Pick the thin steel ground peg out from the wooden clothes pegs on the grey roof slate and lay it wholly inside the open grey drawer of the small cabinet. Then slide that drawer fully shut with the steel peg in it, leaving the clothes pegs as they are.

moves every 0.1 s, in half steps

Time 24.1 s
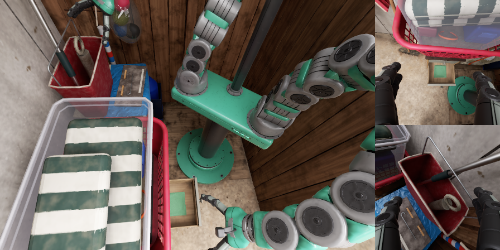C559 R413605421440572466422456545126t500425646i512574647m488574647e514536460 L528650255444582508495487599126t500575645i512426647m488426647e599550284

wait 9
R502502501
R509508500506500497500t500506500i500494500m500494500
R521516500514498492500t500512500i500489500m500489500
R532524500521496487500t500511500i500489500m500489500
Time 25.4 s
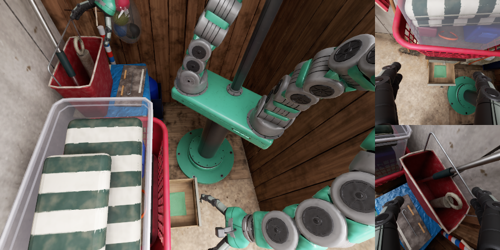C559 R415606421442575469421456543120t500431646i512568647m488568647e514535458 L528650255444582508495487599126t500575645i512426647m488426647e599550284

R539530504527496485500t500510499i500490499m500490499
R544534507530494483500t500507500i500489500m500489500
R550540513531494481500t500506500i500489500m500489500
R556548523531492481500t500505500i500488500m500488500
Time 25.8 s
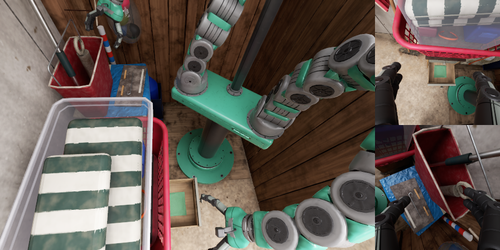C559 R425614423452586484414458530095t500442646i512554647m488554647e515529447 L528650255444582508495487599126t500575645i512426647m488426647e599550284

R559554534530490480500t500506500i500489499m500489499
R560562544528488479500t500507500i500489494m500489494
R558570547523486476500t500508500i500488489m500488489
R544582548516486472500t500509498i500487485m500487485
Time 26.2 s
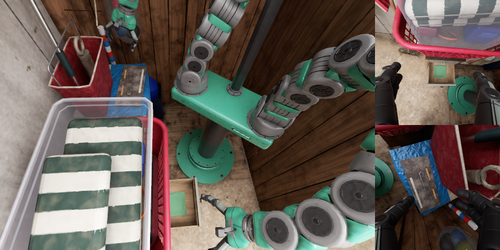C559 R438628432466594498407467515073t500449646i512539642m488539642e515530442 L528650255444582508495487599126t500575645i512426647m488426647e599550284

R524590546510486471500t500509495i500489489m500489489
R506598538507486472500t500509492i500490494m500490494
R493602528503486474500t500509488i500490498m500490498
R480604519500488479500t500512488i500495500m500495500
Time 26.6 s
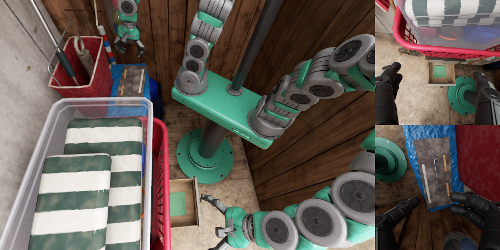C559 R440648440486599500401486503047t500462638i512526631m488526631e496535447 L528650255444582508495487599126t500575645i512426647m488426647e599550284

R473604510500492484500t500510492i500495500m500495500
R472598505501494489500t500508496i500496500m500496500
R469590501502494492500t500506499i500497500m500497500
R473578499501494494500t500505500
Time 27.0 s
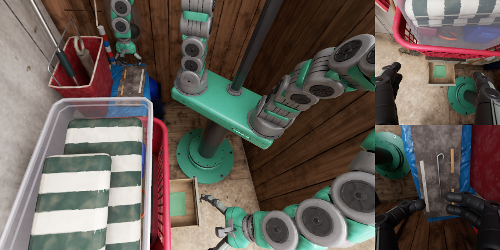C559 R435669442496600500400496498031t500473629i512521631m488521631e470546449 L528650255444582508495487599126t500575645i512426647m488426647e599550284

R476566498500496496500
R482552499502496497500t500505499i500498499m500498499
R488540498t500502500i500499500m500499500
R492524498500498500500t500502499i500498499m500498499
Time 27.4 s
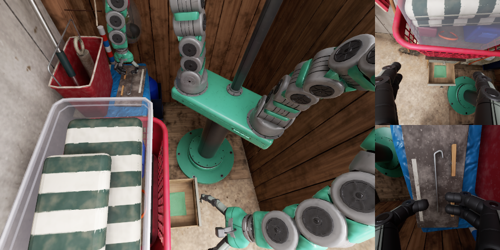C559 R432680442500600500400500495025t500477629i512520630m488520630e456554447 L528650255444582508495487599126t500575645i512426647m488426647e599550284

R497508498500500500500t500505498i500496498m500496498
Rt500501500i500501500m500501500
hold
R500502500
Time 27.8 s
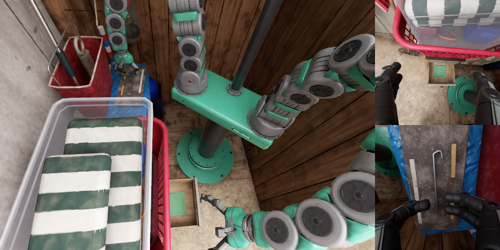C559 R431682441500600500400500495022t500480629i512519630m488519630e455554447 L528650255444582508495487599126t500575645i512426647m488426647e599550284

R502522501
R502544501
R502556501
R500558500
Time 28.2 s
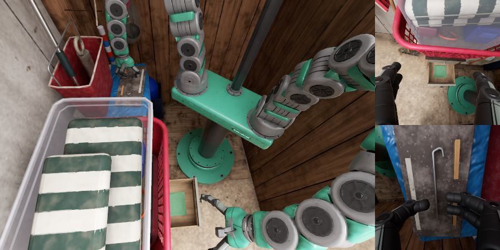C559 R431690442500600500400500495024t500479629i512520630m488520630e449560446 L528650255444582508495487599126t500575645i512426647m488426647e599550284

R501552498
R501542498
R501532498
R503524499
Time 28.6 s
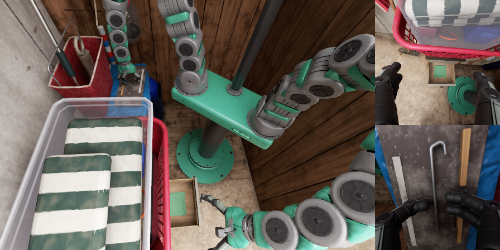C559 R431699441500600500400500495024t500479629i512520630m488520630e442567444 L528650255444582508495487599126t500575645i512426647m488426647e599550284

R500512500
R500504500
Ri500500501m500500501
Rt500500501
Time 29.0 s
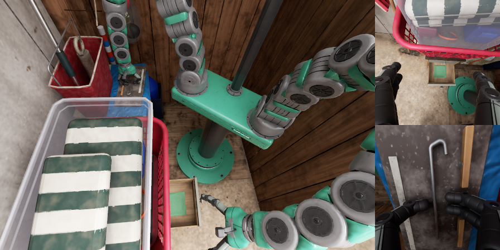C559 R431701441500600500400500495024t500479629i512520630m488520630e441569444 L528650255444582508495487599126t500575645i512426647m488426647e599550284

hold
hold
Ri500501501m500501501
Rt500503501i500498501m500498501
Rt500505501i500496501m500496501
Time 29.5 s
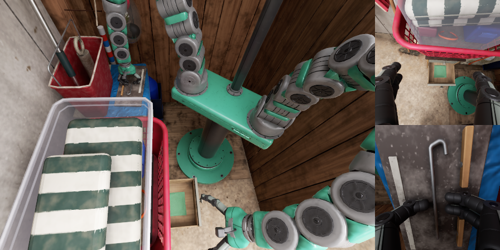C559 R431701441500600500400500495023t500479629i512519630m488519630e441568444 L528650255444582508495487599126t500575645i512426647m488426647e599550284

Rt500505500m500495500
Rt500504500i500495500m500495500
Rt500503500i500495500m500495500
Ri500495500m500495500
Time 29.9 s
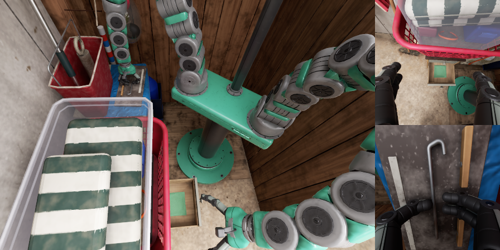C559 R431701441500600500400500495013t500484629i512515630m488514630e441568444 L528650255444582508495487599126t500575645i512426647m488426647e599550284

Rt500498500i500500501m500495500
Ri500501500m500495500
Rt500500499i500499500m500500499
Rt500503499i500498500m500500499
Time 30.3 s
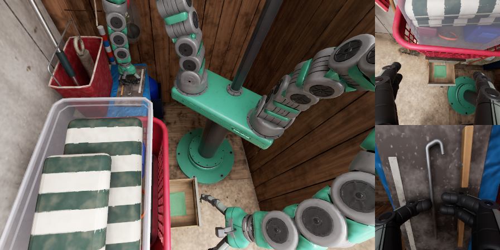C559 R431701441500600500400500495012t500483629i512514630m488510630e441569444 L528650255444582508495487599126t500575645i512426647m488426647e599550284

Rt500504499
R502496501
R502488501i500497500m500499500
R502480501i500497499m500498500
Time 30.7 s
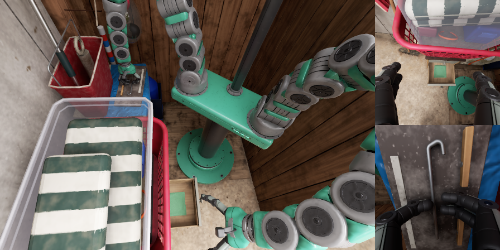C559 R431700441500600500400500495011t500485629i512514631m488512630e442568444 L528650255444582508495487599126t500575645i512426647m488426647e599550284

R500476500
R500470500t500503499i500497499
R501464498
R501458498e535468515
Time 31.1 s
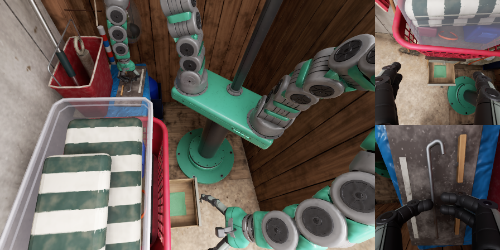C559 R431693441500600500400500495010t500485629i512513631m488511630e447562445 L528650255444582508495487599126t500575645i512426647m488426647e599550284

R500456500e537468516
R499458502
R499464502
R497478501
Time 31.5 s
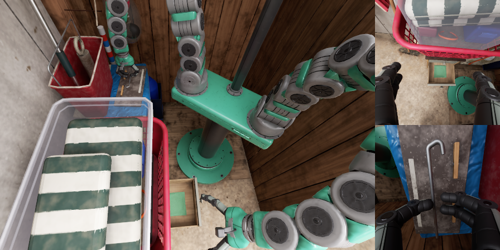C559 R431685441500600500400500495010t500485629i512513631m488511630e454556448 L528650255444582508495487599126t500575645i512426647m488426647e599550284

R500490500
R500498500
hold
R499498497
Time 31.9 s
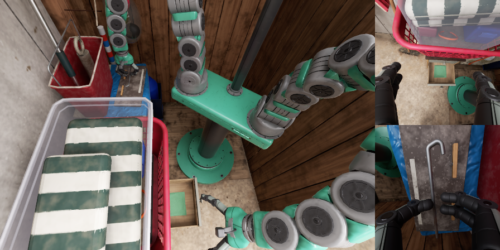C559 R431684441500600500400500495010t500485629i512513631m488511630e455555448 L528650255444582508495487599126t500575645i512426647m488426647e599550284

R506482485
R512462470499502502500
R518442457
R522430446497502501500
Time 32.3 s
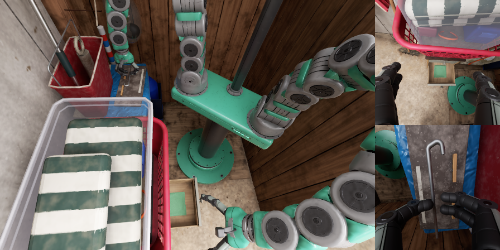C559 R434676436499600500400499496010t500485629i512513631m488511630e461550444 L528650255444582508495487599126t500575645i512426647m488426647e599550284

R528422438497502501500
R533418434495502501500
R537416431494500503500
R540420431494500503500
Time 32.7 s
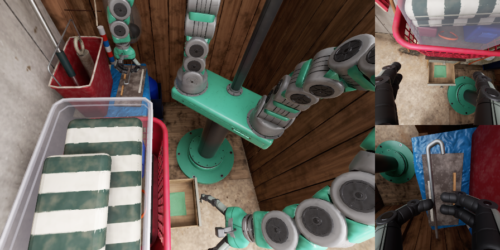C559 R440659422496600497400496497010t500485629i512513631m488511630e479539438 L528650255444582508495487599126t500575645i512426647m488426647e599550284

R544422431495502504500
R548424433495502504500
R551428430493500505500
R557432429493500505500
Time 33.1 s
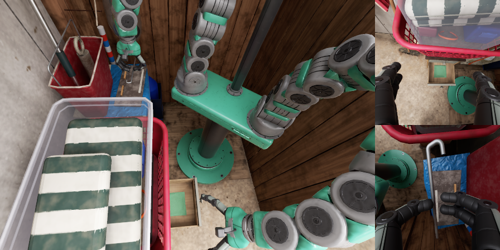C559 R450643408492599494400491497010t500485629i512513631m488511630e498532434 L528650255444582508495487599126t500575645i512426647m488426647e599550284

R559436428490500506500
R562440427490500506500e573488509
R568446426489498503500e566490513
R569454424489498503500e557492509
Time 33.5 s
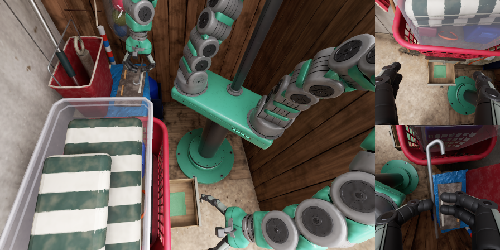C559 R463630392487598488401486498010t500485629i512513631m488511630e515528434 L528650255444582508495487599126t500575645i512426647m488426647e599550284

R566462429489498503500
R564470433488496500500
R564478433489496499500
R563486434490496497500
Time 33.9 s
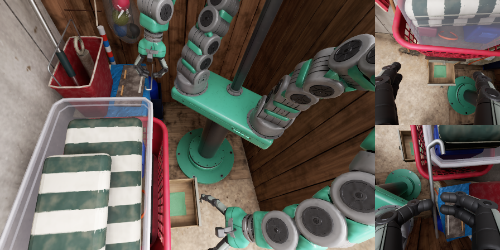C559 R477623378485597481401484497010t500485629i512513631m488511630e523527435 L528650255444582508495487599126t500575645i512426647m488426647e599550284

R561492433491496495500
R561498433493496496500
R559502432493496496500
R559510428493496496500
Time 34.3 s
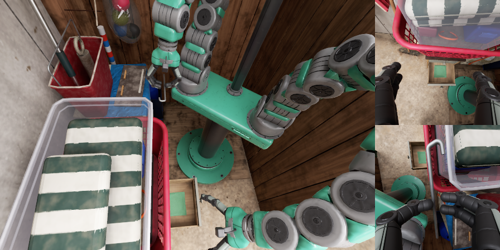C559 R490623364488596476401486495010t500485629i512513631m488511630e524526430 L528650255444582508495487599126t500575645i512426647m488426647e599550284

R561520422494496494500
R562534420497496494500
R558546418497496494500
R551556419497498494500
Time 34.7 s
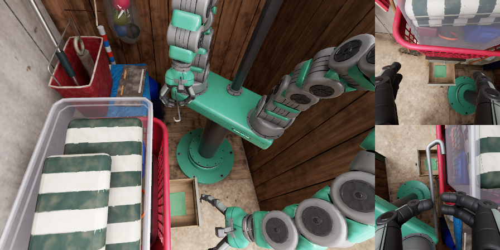C559 R503629347492596473401490493010t500485629i512513631m488511630e524527415 L528650255444582508495487599126t500575645i512426647m488426647e599550285

R547564421499498495500
R542570423499498495500
R537578427
R530584432499500497500
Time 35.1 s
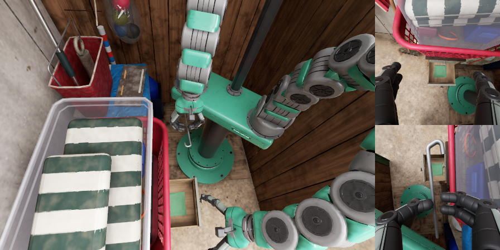C559 R512644331495596474401493491010t500485629i512513631m488511630e524531392 L528650255444582508495487599126t500575645i512426647m488426647e599550285

R528588435499500497500
R525592440498500496500
R523594444498500496500t500504498i500496498
R521600447498500496500
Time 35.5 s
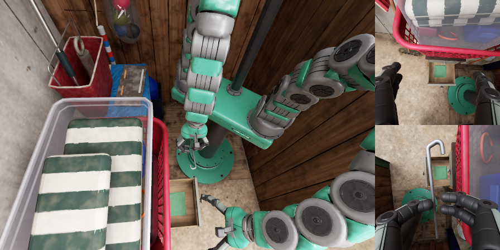C559 R518662318497597474400495492010t500485629i512513631m488511630e525542369 L528650255444582508495487599126t500575645i512426647m488426647e599550285

R520602454
R516604456495500497500
R514606460
R511608465496502500500
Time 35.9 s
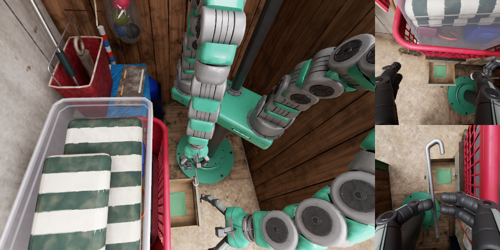C559 R522684308499596474400496491010t500485630i512513630m488511630e525557347 L528650255444582508495487599126t500575645i512426647m488426647e599550285

R507608467494502499500
R503610470
R500610472497500498500
R499610474497500498500e483606428
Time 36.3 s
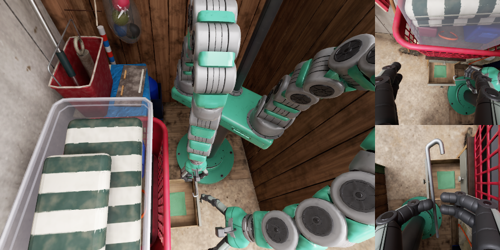C559 R524707301499596472400497492010t500485630i512513630m488511630e523578330 L528650255444582508495487599126t500575645i512426647m488426647e599550285

R497610473e485610434
R497614477497500498500e482614439
R494614478e478616446
R493612480
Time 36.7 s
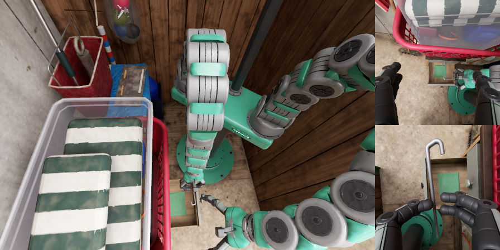C559 R524727296500596471400498492010t500485630i512513630m488511630e521601316 L528650255444582508495487599126t500575645i512426647m488426647e599550285

R492610477
R491610483
R491606483498502499500
R489592482
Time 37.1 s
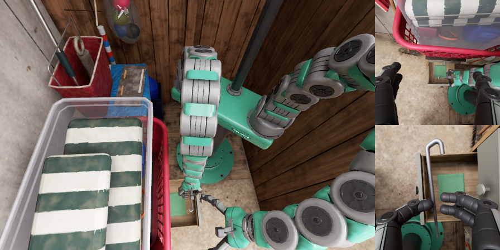C559 R524753291500595470400498493010t500485630i512513630m488511630e518624308 L528650255444582508495487599126t500575645i512426647m488426647e599550285

R489582487
R490568490
R493552492
R495534497
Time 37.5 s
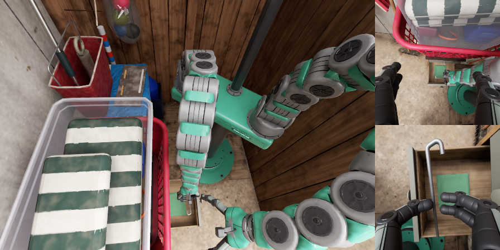C559 R522768288501595470400498493010t500485630i512513630m488511630e516638305 L528650255444582508495487599126t500575645i512426647m488426647e599550284

R497516498
hold
hold
hold
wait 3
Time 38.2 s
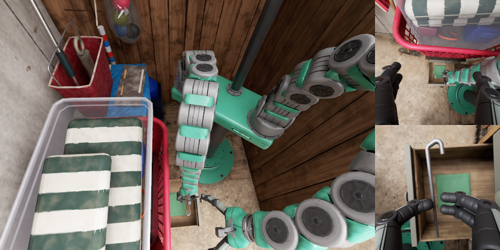C559 R522770288500595470400498493010t500485630i512513630m488511630e516640305 L528650255444582508495487599126t500575645i512426647m488426647e599550284

Re488502505
Ri500497499m500498500
Re481502510
Re479504513
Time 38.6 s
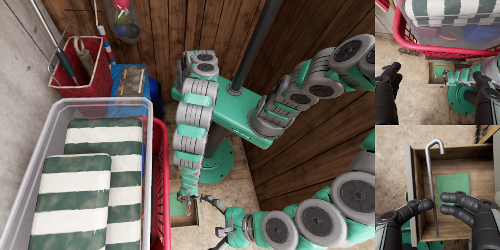C559 R522770288500595470400498493010t500485630i512513630m488511631e514641306 L528650255444582508495487599126t500575645i512426647m488426647e599550284

hold
Re486504513
hold
Re484504516
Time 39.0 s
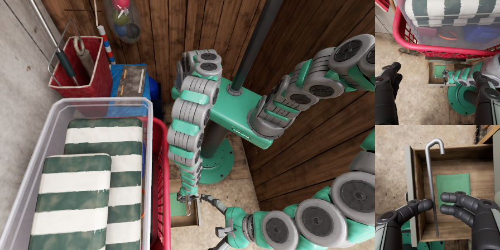C559 R522770288500595469400498493010t500485630i512513630m488511631e510641309 L528650255444582508495487599126t500575645i512426647m488426647e599550284

hold
Re487504518
hold
R497508501502500501500e497510514
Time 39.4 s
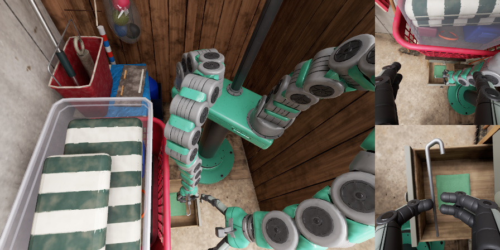C559 R522770288500595469400498493010t500485630i512513630m488511631e508642312 L528650255444582508495487599126t500575645i512426647m488426647e599550284

R487526502505500503500
R477546501510500506500
R465564496514502508500
R465574496517502507500
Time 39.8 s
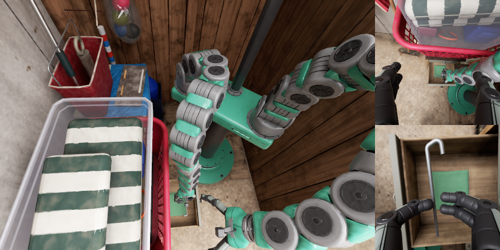C559 R517779288497597476400496493010t500485630i512513630m488511631e512648310 L528650255444582508495487599126t500575645i512426647m488426647e599550284

R466580495518502505500
R474578497519502504500
R482572499517500503500
R488568500514500499500
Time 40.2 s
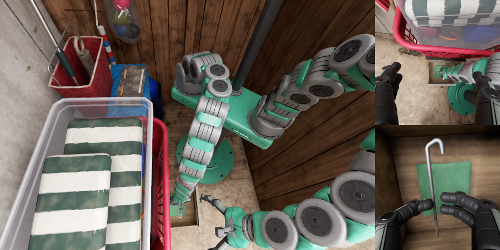C559 R511795288494599490400493493010t500485630i512513630m488511631e521664304 L528650255444582508495487599126t500575645i512426647m488426647e599550285

R494558499513500498500
R496552500511500497500
R498540499508500498500
R497530501506500497500
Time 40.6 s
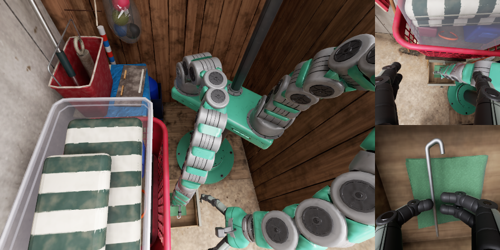C559 R510807288496600498400495493010t500485630i512513630m488511631e523676302 L528650255444582508495487599126t500575645i512426647m488426647e599550284

R501514498
R499504497
hold
Ri500498500m500498499
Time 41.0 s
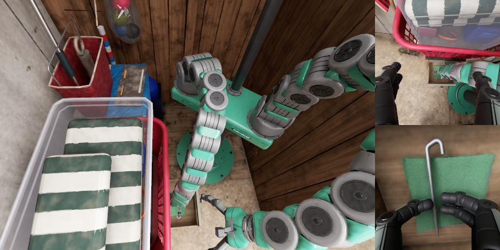C559 R510808288497600500400497493010t500485630i512513630m488511631e522678301 L528650255444582508495487599126t500575645i512426647m488426647e599550284

R500500500t500503498
Rt500501500i500499500m500499500
Rt500499500i500500499m500501500
Rt500498500i500501499
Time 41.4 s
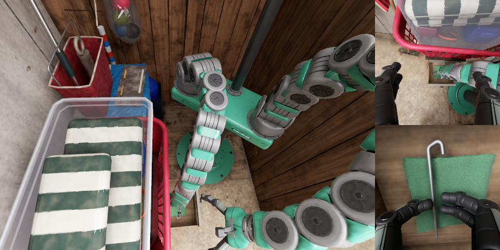C559 R510809288497600499400497493010t500484630i512513631m488511631e522678301 L528650255444582508495487599126t500575645i512426647m488426647e599550284

Rt500498500i500502500m500503500
Rt500494500i500507500m500508500
Rt500495500m500508500
hold
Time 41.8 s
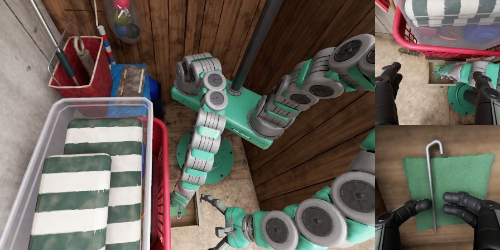C559 R510808288497600499400497493021t500480630i512518630m488517631e522678301 L528650255444582508495487599126t500575645i512426647m488426647e599550284

Rt500499500
hold
R500498500
R502484501497500501500
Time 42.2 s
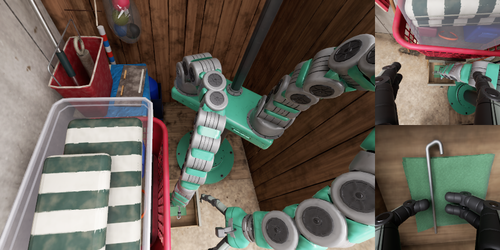C559 R510808288497600499400497493024t500479630i512520630m488520631e522678301 L528650255444582508495487599126t500575645i512426647m488426647e599550284

R506466501496500500500
R511444501491500500500
R514426503487500499500
R521414507482500503500
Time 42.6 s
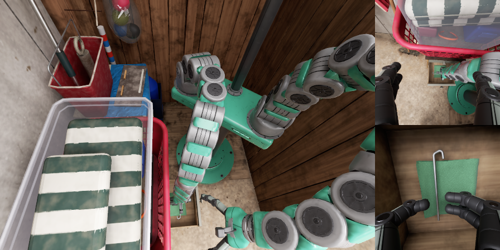C559 R513795288496599491400496493024t500479630i512520630m488520631e519665301 L528650255444582508495487599126t500575645i512426647m488426647e599550284

R531408511477502508500
R540416514475502511500
R544430516478504515500e548444516
R538444515480504514500e560462511
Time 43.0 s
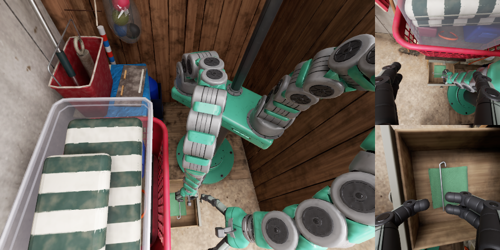C559 R521778291488596474401486496024t500479630i512520630m488520631e522649305 L528650255444582508495487599126t500575645i512426647m488426647e599550284

R531454511484502512500e554472515
R519474506491502508500
hold
hold
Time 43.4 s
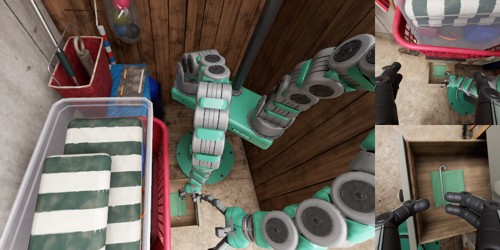C559 R524773292483593468402482498024t500479630i512520630m488520631e530645308 L528650255444582508495487599126t500575645i512426647m488426647e599550284

hold
hold
hold
R524500491499500497500
R549500479500498496500
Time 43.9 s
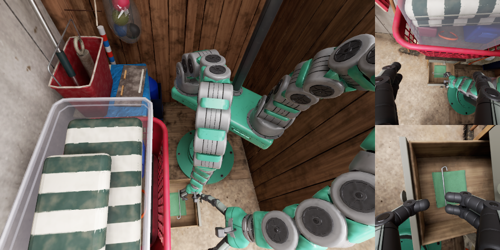C559 R527773290484594468401483498024t500479630i512520630m488520631e531645307 L528650255444582508495487599126t500575645i512426647m488426647e599550284

R570500471499498493500
R582500466499496493500
R592500465500496491500
R596500460499496490500
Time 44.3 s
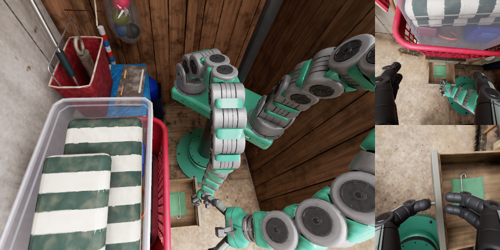C559 R545773283490594468401488496024t500479630i512520630m488520631e546644307 L528650255444582508495487599126t500575645i512426647m488426647e599550284

R597502459499498490500
R596508460499498490500
R590524459499496490500
R575548469498496492500
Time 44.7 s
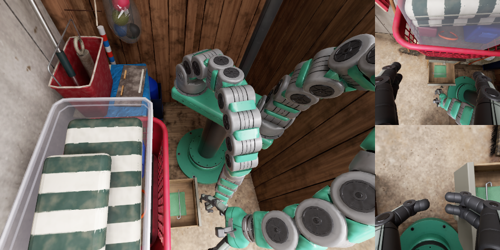C559 R565777275497595468400494494024t500479630i512520630m488520631e562647307 L528650255444582508495487599126t500575645i512426647m488426647e599550284

R549568475
R522580490
R507574492
R498568499
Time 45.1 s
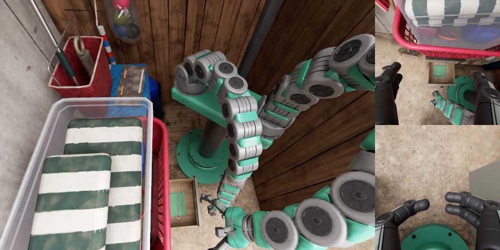C559 R570793273498594467400495494024t500479630i512520630m488520631e570663309 L528650255444582508495487599126t500575645i512426647m488426647e599550284

R498554496496500500500
R495546501
R488538498
R480534498499502502500
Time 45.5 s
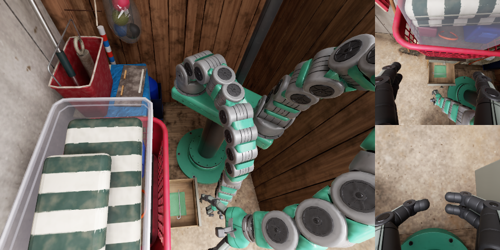C559 R568802272497594466400495494024t500479630i512520630m488520631e570674309 L528650255444582508495487599126t500575645i512426647m488426647e599550284

R471524498
R465514496498500503500
R462506494498500503500
R459504495500502504500
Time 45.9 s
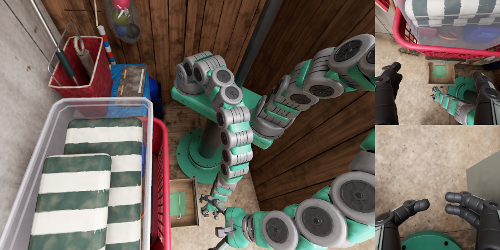C559 R562805272495594465400493495024t500479630i512520630m488520631e566678309 L528650255444582508495487599126t500575645i512426647m488426647e599550284

R448502494500502504500
R437502494499502506500
R423502493499502506500
R417502492501504507500
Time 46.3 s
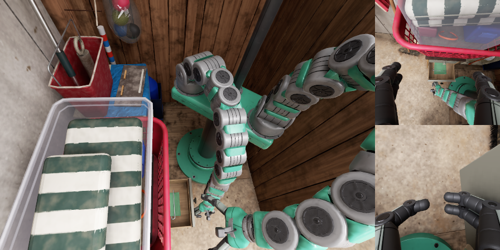C559 R547806270490593465401488497023t500479630i512518630m488519631e559679307 L528650255444582508495487599126t500575645i512426647m488426647e599550284

R413502492501504507500i500503501
R413502492501504507500m500502500
R412504493501502507500
R412504493500502509500i500504500m500503499
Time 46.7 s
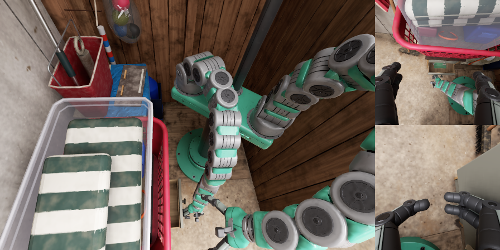C559 R529807269483592465402482499023t500479630i512519631m488519631e548680306 L528650255444582508495487599126t500575645i512426647m488426647e599550284

R412504493500502509500
R412504493499504506500
R412504496501504507500
R419504497501502507500
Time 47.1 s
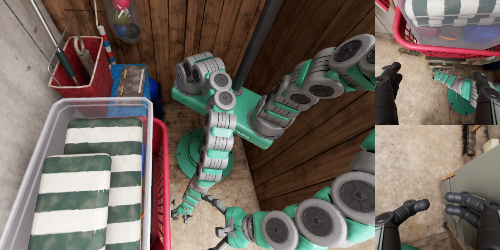C559 R512807267477591465403476501024t500479630i512520630m488520630e539683305 L528650255444582508495487599126t500575645i512426647m488426647e599550284

R428504498501502505500m500502501
R438502495500502504500
R453500494498502503500
R465500496
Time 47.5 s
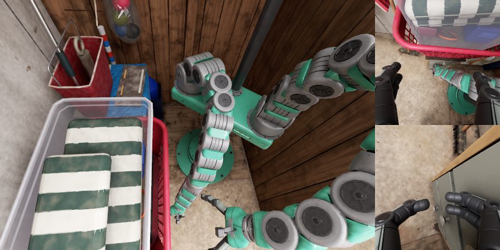C559 R501808266473590465404472503023t500479630i512519630m488519630e533685306 L529650255444582508495487599126t500575645i512426647m488426647e599550284

R476500498i500502501
hold
Ri500507501m500506501 L500500500
Ri500508501m500508501
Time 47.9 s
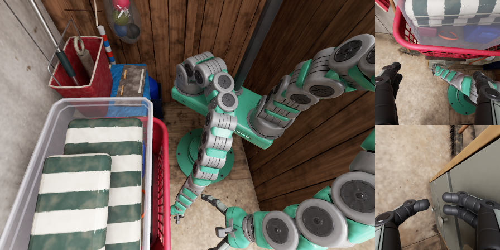C559 R500807266470589464405470504020t500479630i512515630m488515630e536686307 L529650255444582508495487599126t500575645i512426647m488426647e599550284

R487504499t500499499i500510501m500510501e460492486 L500500500
R504502500503496490500t500494500i500518501m500517501e461484480
R526498503505494487500t500488501i500526500m500524501
R550490505504494484500t500485506i500531505m500530506
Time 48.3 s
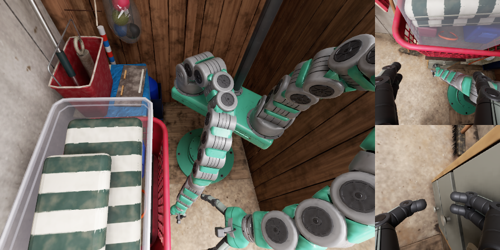C559 R504807267474590465404473503045t500471630i512533631m488532631e536685307 L528650255444582508495487599126t500575645i512426647m488426647e599550284

R565484507504494484500t500484512i500525513m500524514 L500500500
R568476502502494485500t500481514i500514514m500515514
R563474506502496488500t500481510i500504509m500505508
R552472502501496489500t500481505i500507505m500509504
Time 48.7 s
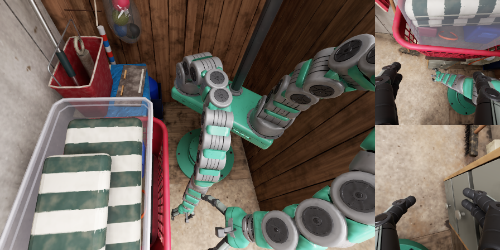C559 R518802267483592464402481500087t500448646i512553645m488552645e535677303 L528650255444582508495487599126t500575645i512426647m488426647e599550284

R543474501502496492500t500483501i500512502m500513502
R532482504502498492500t500483499i500513501m500516501 L500500500
R526486503t500487500i500512501m500514500
R514490499i500510500m500509500
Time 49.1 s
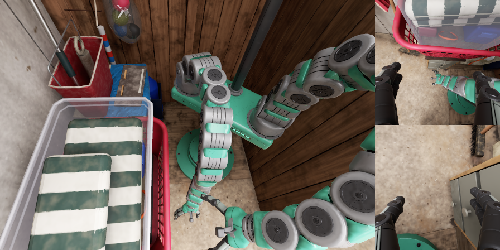C559 R524798268487593465401485498125t500428646i512569647m488571647e536671302 L528650255444582508495487599126t500575645i512426647m488426647e599550284

Rt500496500
Rt500497499
hold
Rt500499500
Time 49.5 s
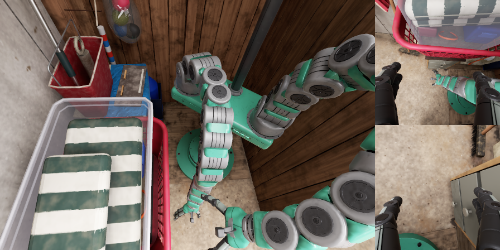C559 R524798268487593465401486498126t500425645i512574647m488574647e537670302 L528650255444582508495487599126t500575645i512426647m488426647e599550284

hold
R500500500
hold
hold
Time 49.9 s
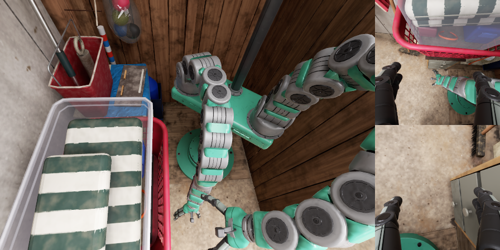C559 R524798268487593465401486498126t500425646i512574647m488574647e537670302 L528650255444582508495487599126t500575645i512426647m488426647e599550284

hold
hold
hold
hold
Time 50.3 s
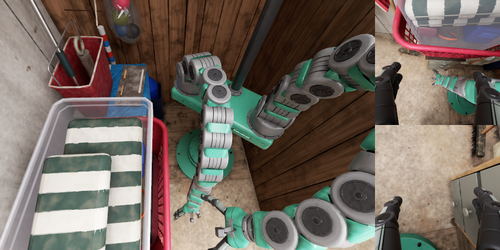C559 R524798268487593465401486498126t500425646i512574647m488574647e537670302 L528650255444582508495487599126t500575645i512426647m488426647e599550284

done
